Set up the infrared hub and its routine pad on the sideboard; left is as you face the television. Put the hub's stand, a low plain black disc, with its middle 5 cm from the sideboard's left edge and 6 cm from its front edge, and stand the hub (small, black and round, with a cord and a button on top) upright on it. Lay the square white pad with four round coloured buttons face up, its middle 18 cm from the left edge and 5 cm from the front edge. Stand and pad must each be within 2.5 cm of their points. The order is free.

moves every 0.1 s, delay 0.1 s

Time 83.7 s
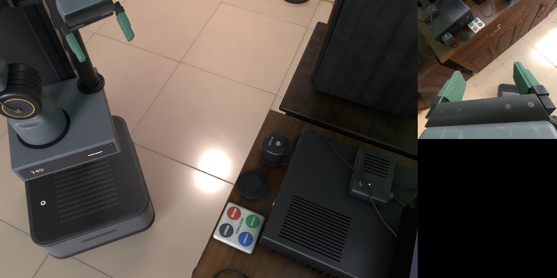C558 R451630384542563435416501446094e349614400

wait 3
Re499496500
R500501500e499492500
Re498490500
Re498490500
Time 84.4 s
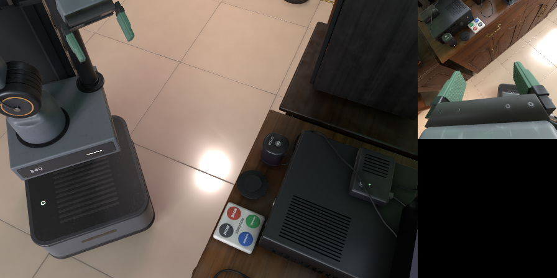C558 R451630384542563435416501446094e349612400

Re498488500
Re499486500
Re499484500
Re499482500
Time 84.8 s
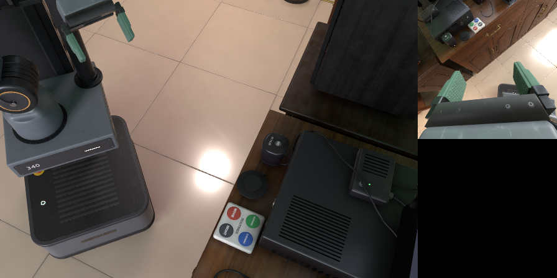C558 R452630384542563435416501446094e348607400

Re499481500
Re500480500
Re500479500
R500500500e501478500
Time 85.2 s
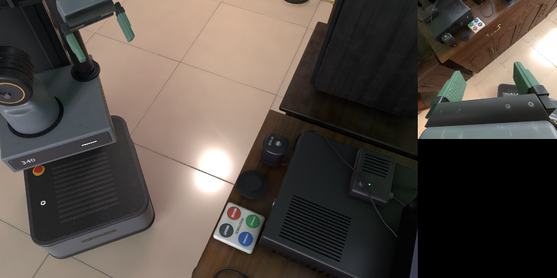C558 R451630384543563435416501446094e347599399

Re501478500
Re502478501
Re503478501
R500500500e504477501
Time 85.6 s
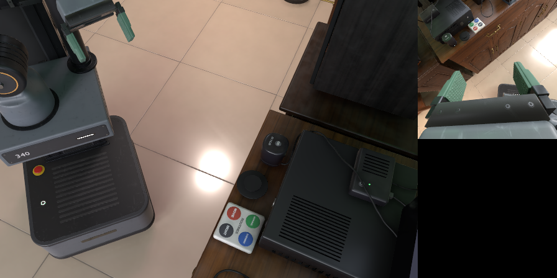C558 R451630384542563435416501446094e348590400

R501500500e504477501
Re505477501
Re505477501
Re506476501
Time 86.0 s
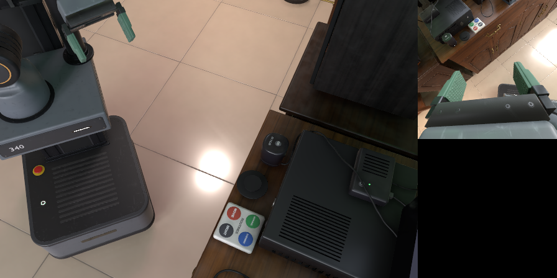C558 R452630384542563435416501446094e350580400

Re507476501
Re508476502
R500499500e507479501
R500499500e506482501
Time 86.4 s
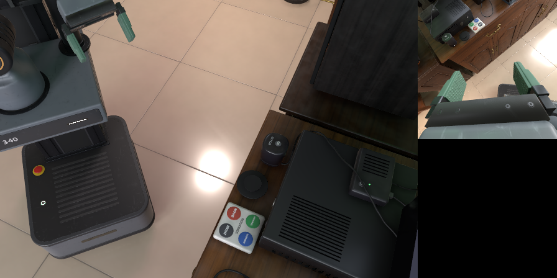C558 R452630384542563435416501446094e352570401

Re506486501
Re505488501
R500499500
Re503493501
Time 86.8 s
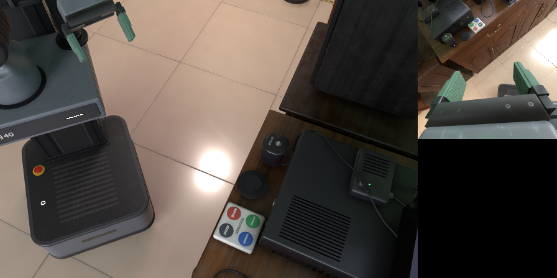C558 R451630384542563435416501446094e355563401

hold
hold
hold
hold
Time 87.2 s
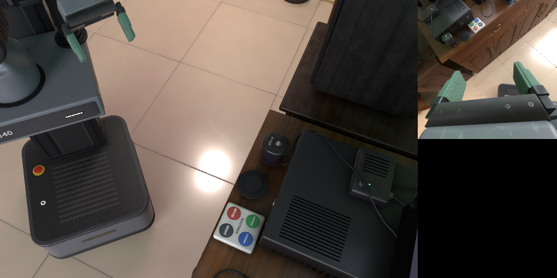C558 R451630384542563435416501446094e356561401

R506502496499500501460
R514507491499499502500
R526513483499498504500
R535518477500496505500
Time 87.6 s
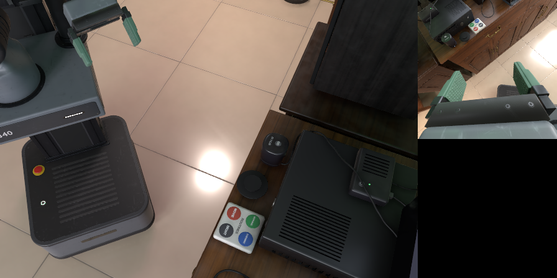C558 R455632382542563435416499445094e359560403

R542521473500494504500
R545522472500493503500
R545523472501491503500
R545523472502490502500
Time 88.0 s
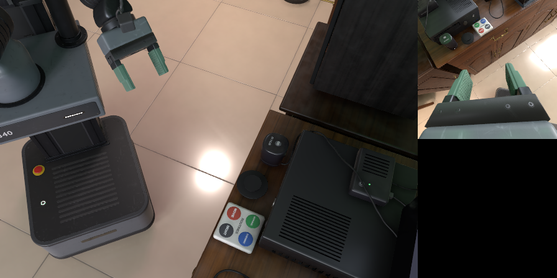C558 R473641370542567439421493439062e380559406

R546522472502489501500
R546522472502488500500
R546522473502487499500
R546522473503487499500
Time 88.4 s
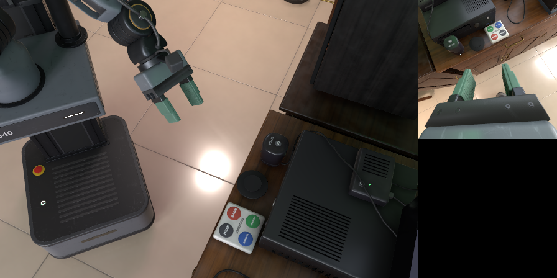C558 R492651358550569448432494427054e400563400

R546522473502486498500
R546521473502486497500
R541519475501486497500
R536515479501488497500
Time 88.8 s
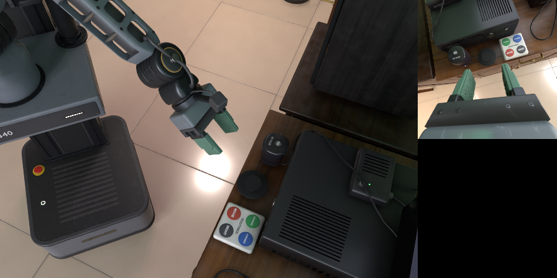C558 R511661347561570462448499415054e417572391

R524509486501492498500
R514504493500495499500
R506500497
hold
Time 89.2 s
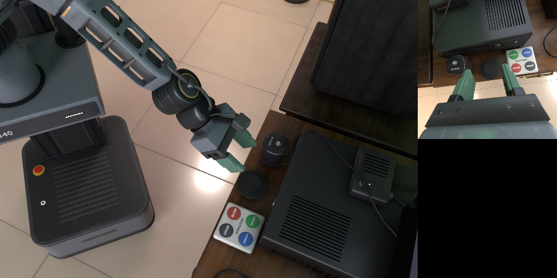C558 R520665342566569469457500410054e425579385

R501498500
hold
hold
hold
R504506498
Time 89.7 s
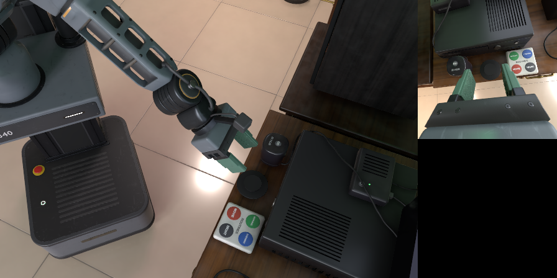C558 R520665342566568469457500410054e425579384

R509514497
R516527494501500501500
R520537493
R518542493501500502500
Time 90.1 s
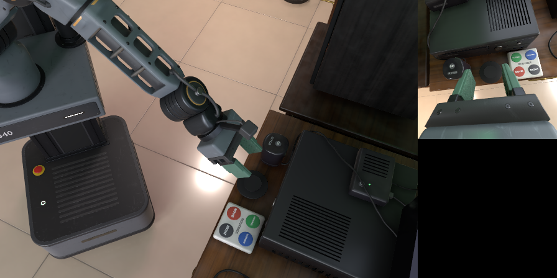C558 R524671340565569469457500410054e430584383

R513538495
R506527497501500501500
R502517499500500501500
R500508500
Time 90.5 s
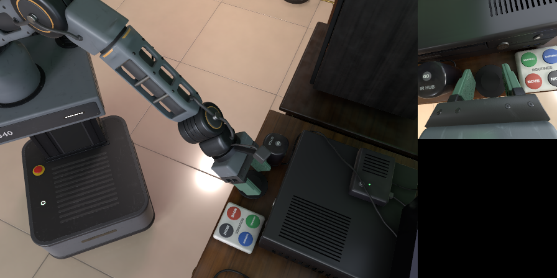C558 R529686338563572470457500410054e438596379

hold
hold
R500504500500500500475
hold
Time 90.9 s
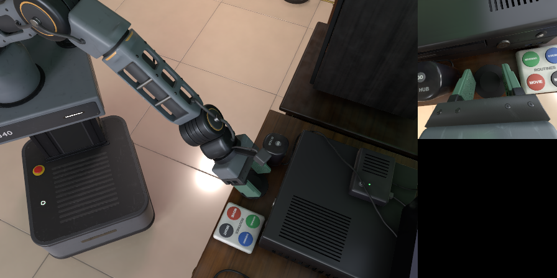C558 R529687338563572470457500410054e438597379

hold
hold
hold
hold
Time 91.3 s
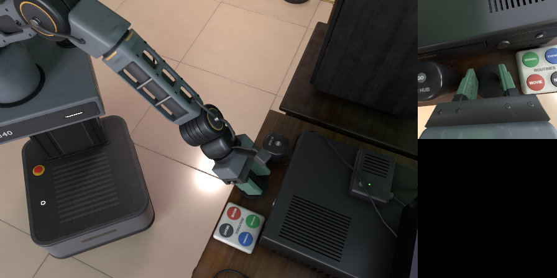C558 R529687338563571470457500410040e438597379

hold
hold
R499499501500500500500
R499492501500500499500
R500478500499500497500
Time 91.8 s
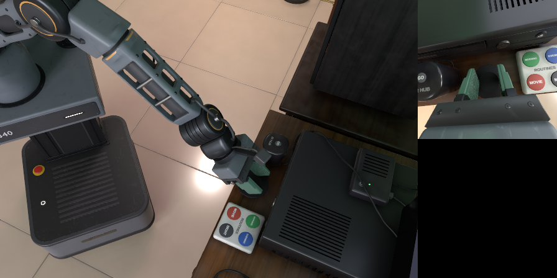C558 R529687338563572470457500410039e438597379

R500465500498500496500
R499461500498500495500
R500462500498500495500
R500471499499500496500
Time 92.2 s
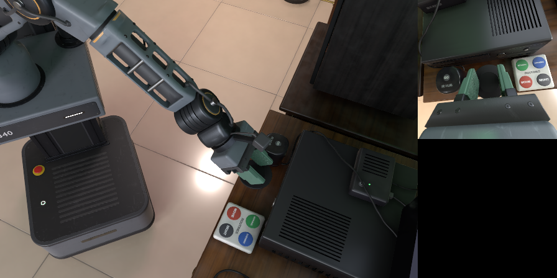C558 R529673338567567468457501410039e434590381

R500483500499500498500
R500492500
hold
hold
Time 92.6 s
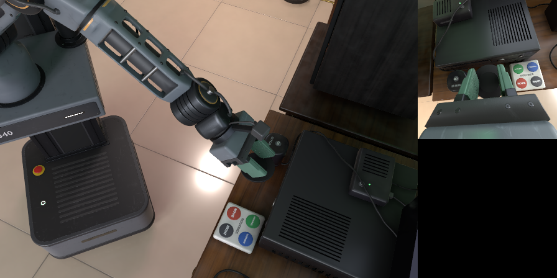C558 R529666338569565468457501410039e431586382

hold
R504500506500500499500
R509500515
R517500528499499499500
R524499539499498499500
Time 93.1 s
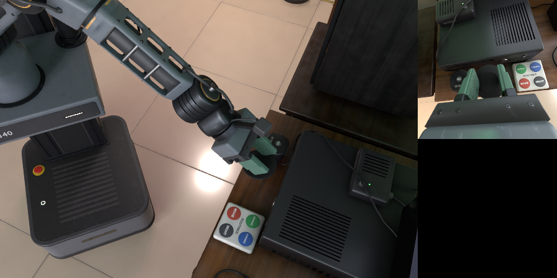C558 R531666341570564467457501410039e432586383

R528499546499498499500
R530499549499498499500
R530500550500498499500
R529502548501498500500
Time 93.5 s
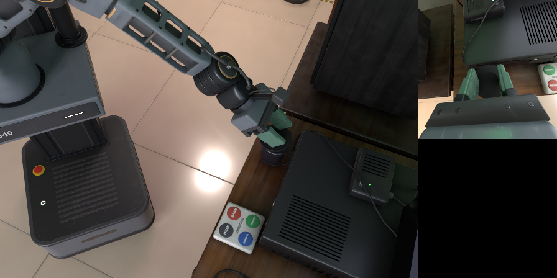C558 R542666359571562468459500409039e437590391

R525514541502500502500
R519529533503501505500
R510541519503502507500
R502543506503503507500
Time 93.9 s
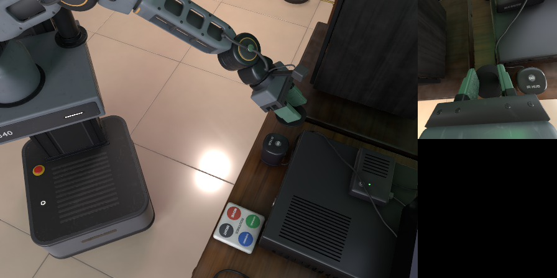C558 R553672376569565470460501409039e445599399

R499534500502502505500
R499520499501501503510
R499508500500500501507
hold
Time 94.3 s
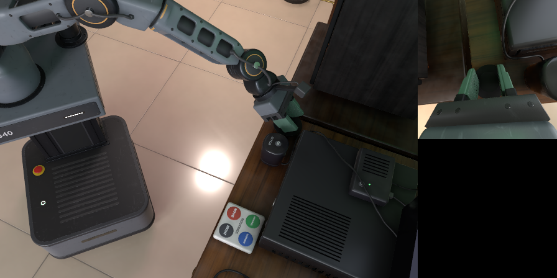C558 R554686378563572470457500410039e449608399

hold
hold
hold
hold
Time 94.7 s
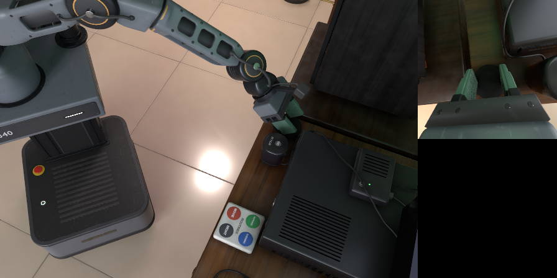C558 R554687378563571470457500410046e449609399

hold
R497495501
R494488502500499500500
R489476505500497499500
R484468506500496498536
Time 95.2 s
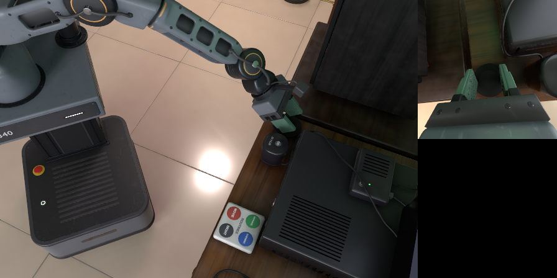C558 R553685378563571470458500409046e448606400

R480464499499496498500
R477468488
R478481472500500499500
R480494461500502500500
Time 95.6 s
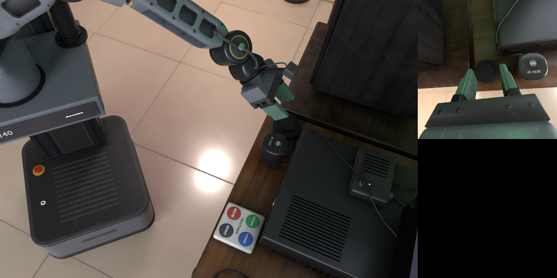C558 R545671378567570473462500407050e440592399

R484502460500503501500
R488503468500503500500
R493501479500503500500
R496501489
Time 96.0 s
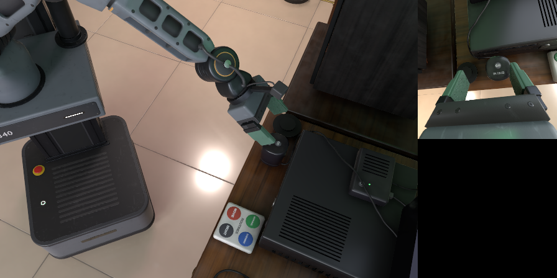C558 R538670363566569471459500409082e436588393

hold
R499500499
hold
hold
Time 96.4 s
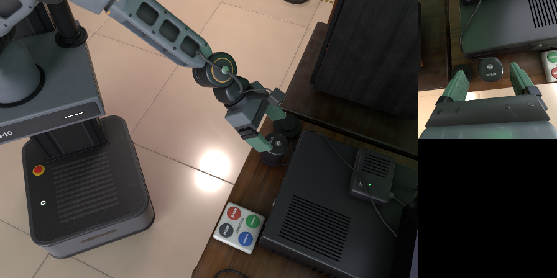C558 R537670360565570470458500409082e436588392

hold
R503506497
R507513494
R513523490500501500500
R516529489
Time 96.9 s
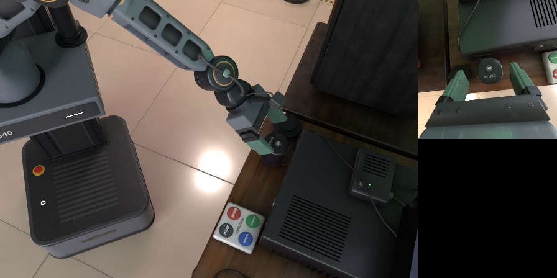C558 R538673359565570470458500409082e437590391

R512528492
R505519497501500501500
R501509499
hold
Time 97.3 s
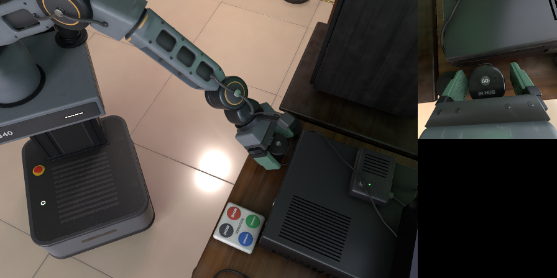C558 R543683356564570470457500410082e443600388

hold
R500499501499500500466
hold
R500500500500500500500
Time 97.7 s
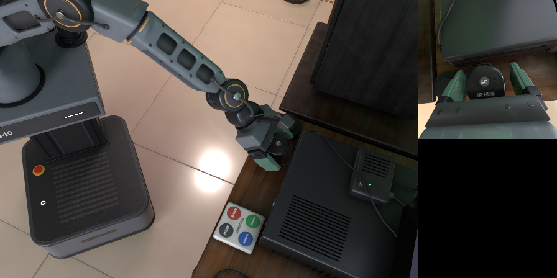C558 R543684355564570470457500410082e443600388

hold
hold
hold
hold
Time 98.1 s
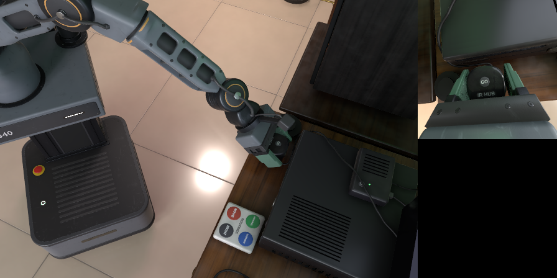C558 R543684355564570470457500410058e443600388

hold
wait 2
R500495500
R500489500500500499500
R500480500499500497500
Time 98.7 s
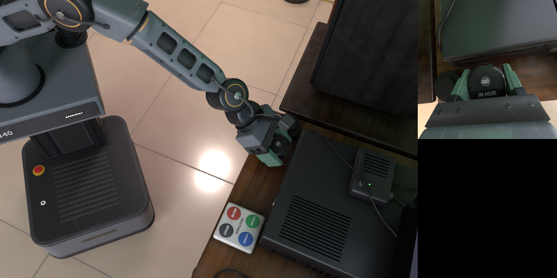C558 R543684355564571470457500410057e443600388

R500476500499500497500
R500478500500500497500
R500485500500500498500
R500492500
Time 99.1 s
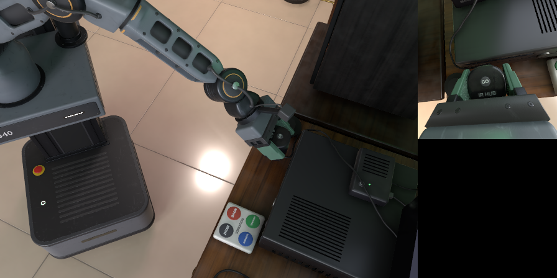C558 R543675356567568469457501410057e441595389

hold
hold
hold
R503500504
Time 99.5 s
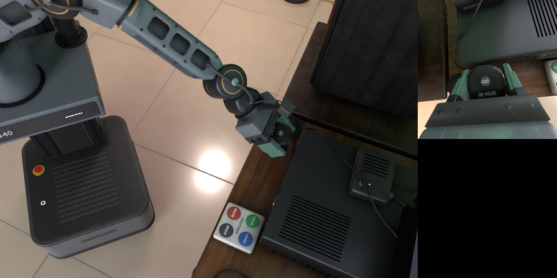C558 R543673356567567469457501410057e440594389

R506500511
R511500522
R515500531500500501500
R519500538
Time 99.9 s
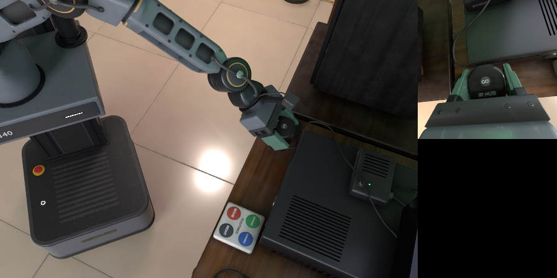C558 R546673362567567469457501410057e441595391

R520501540501500501500
R516508532501500502500
R510515521
R504516509501499501500
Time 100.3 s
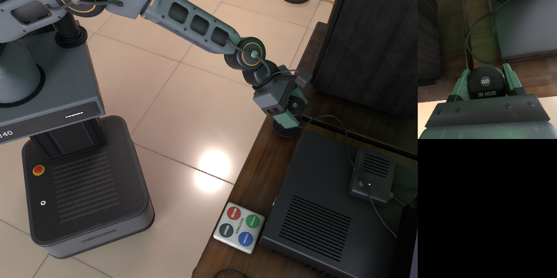C558 R553676376565570469457500410057e446601399

R501512503501500501519
R500506500500500501500
hold
hold
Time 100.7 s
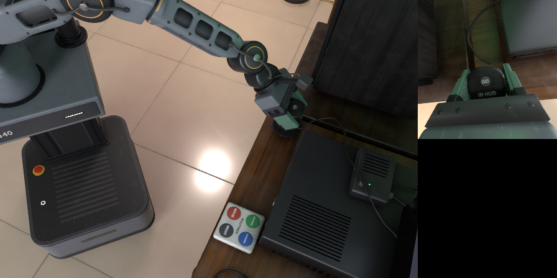C558 R554680378564570470457500410057e448605400

hold
hold
hold
hold
R497494501500499500500
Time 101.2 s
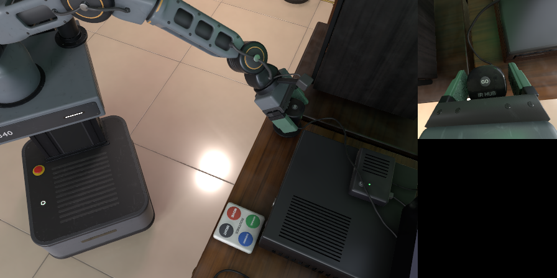C558 R554680378564570470457500410076e448605400

R493486503499498499500
R486474506498496498500
R480466506498495497518
R475468492498495497500
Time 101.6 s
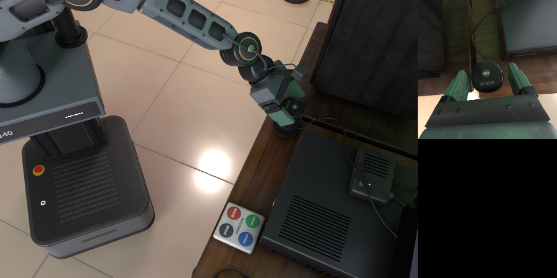C558 R550672380567569471461499408076e444599400

R472476475498497498500
R473489461
R475498454499501500500
R476504451499503501500
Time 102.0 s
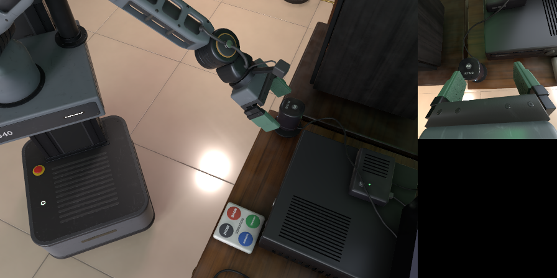C558 R539664369570566472464498407094e435586396

R477505451500503501500
R478506451
R479509450501502500500
R480512451501503501500
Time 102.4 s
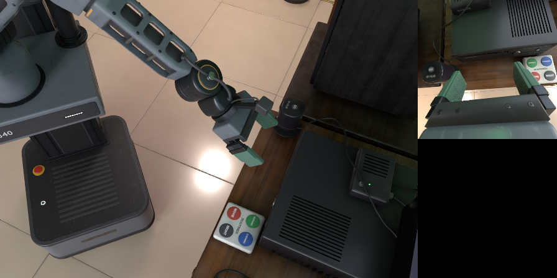C558 R529666348568567470462498408094e431584387

R481514452501503501500
R482515451501502501500
R483517452501502502500
R486516459501502502500
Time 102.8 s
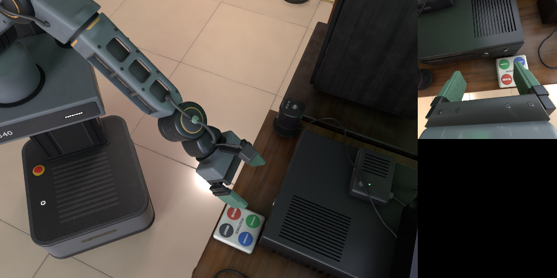C558 R521673327566568469458499409094e429587377

R489514467
R493508478501501501500
R496504488
R499501496
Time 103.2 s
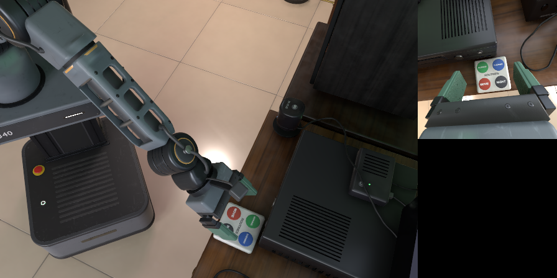C558 R517677315564570469457500410094e429591370

hold
hold
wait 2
R503503498
R506507497
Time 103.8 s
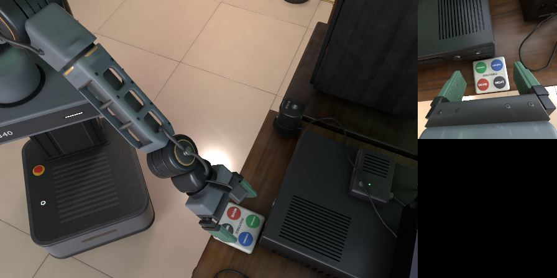C558 R517678315564570469457500410094e429592369

R508513496
R508518496
R506518497501499501500
R502516499
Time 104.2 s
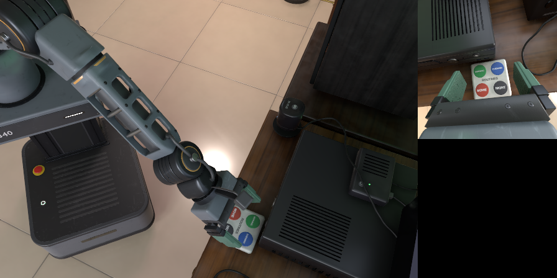C558 R520683313564570469457500410094e432597367

R500513500501500501500
R500510500
R500505500
hold
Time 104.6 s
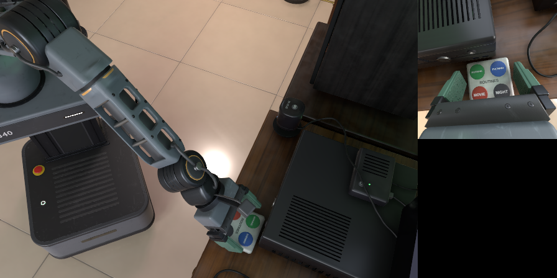C558 R520689313563572470457500410094e434601366

hold
R500500500500500500483
hold
hold
hold
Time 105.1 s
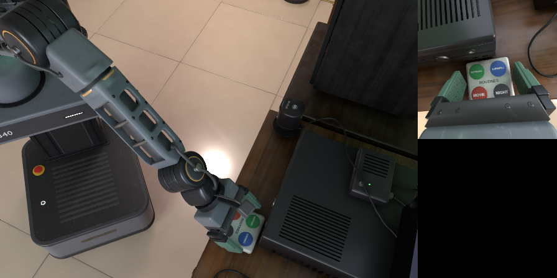C558 R520689313563572470457500410094e434601366

hold
hold
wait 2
R498496501
R497492501
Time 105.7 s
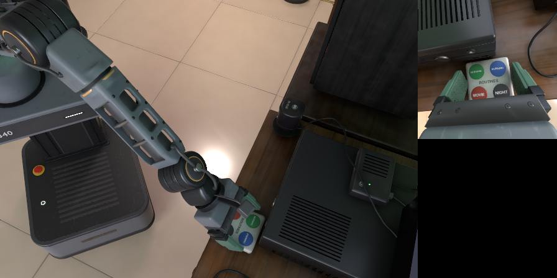C558 R520689313563572470457500410087e434601366

R497489501500500499500
R497490501
R498494501
hold
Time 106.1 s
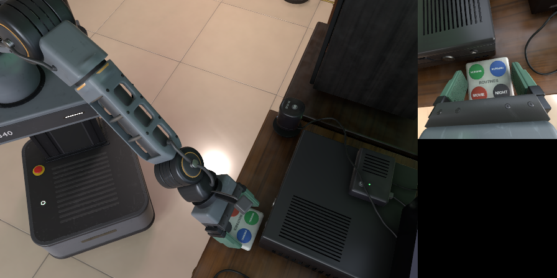C558 R519685314564571470457501410087e432598367

hold
hold
R502499506
R505499513
R510500525
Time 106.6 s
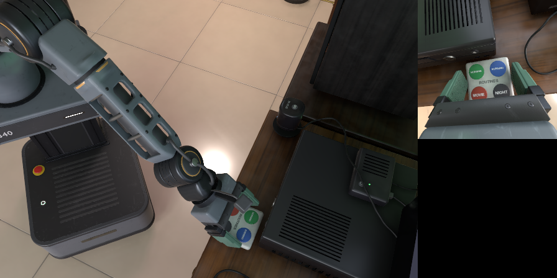C558 R519685314564571470457501410087e432598367

R514500535
R517499543
R520499546
R521500548
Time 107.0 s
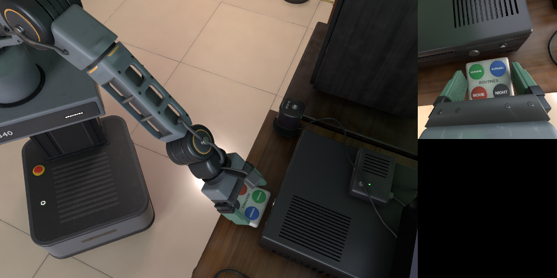C558 R525685328564571470457501410087e435596374

R521501545
R521504537
R519508527
R512510515500500501500
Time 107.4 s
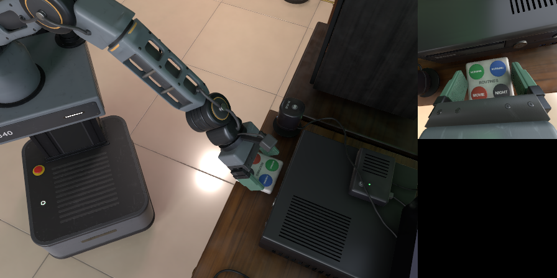C558 R534685346564571470457500410087e440597383

R505509505500500502510
R501505500
hold
hold
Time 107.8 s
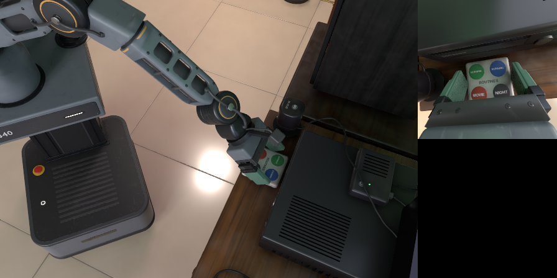C558 R537689350563572470457500410087e443601385

hold
hold
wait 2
R498493500500500499500
R496485501
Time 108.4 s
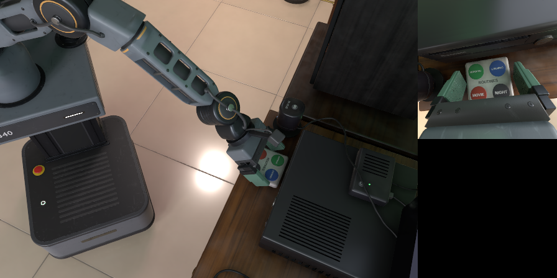C558 R537689350563572470457500410094e443601385

R491472504500500499500
R486463507499500498500
R479457510
R474457512500499499500
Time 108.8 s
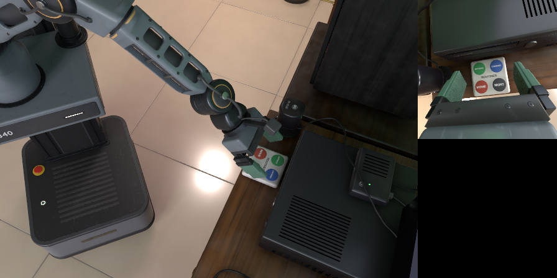C558 R534678351564570469457500410094e438592387

R474459512500499499500
R476463511500499498500
R482473509
R488483506500500499500
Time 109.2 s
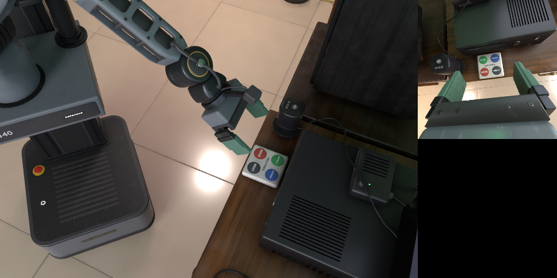C558 R524661356566568470458501409094e425577391

R494493503
hold
hold
hold
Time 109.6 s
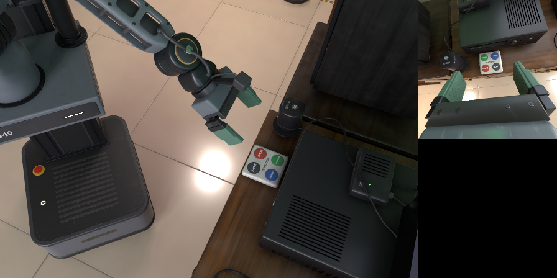C558 R520656358567568470458501409094e421574393

hold
hold
hold
hold
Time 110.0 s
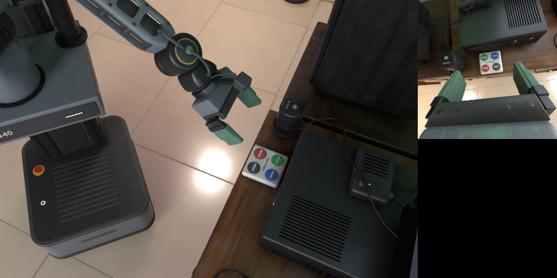C558 R520656358567568470458501409094e421574393

hold
hold
hold
hold
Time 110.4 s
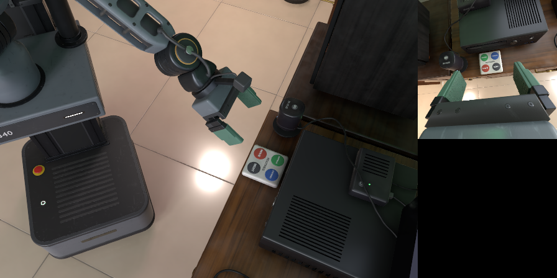C558 R520656358567568470458501409094e421574393

done
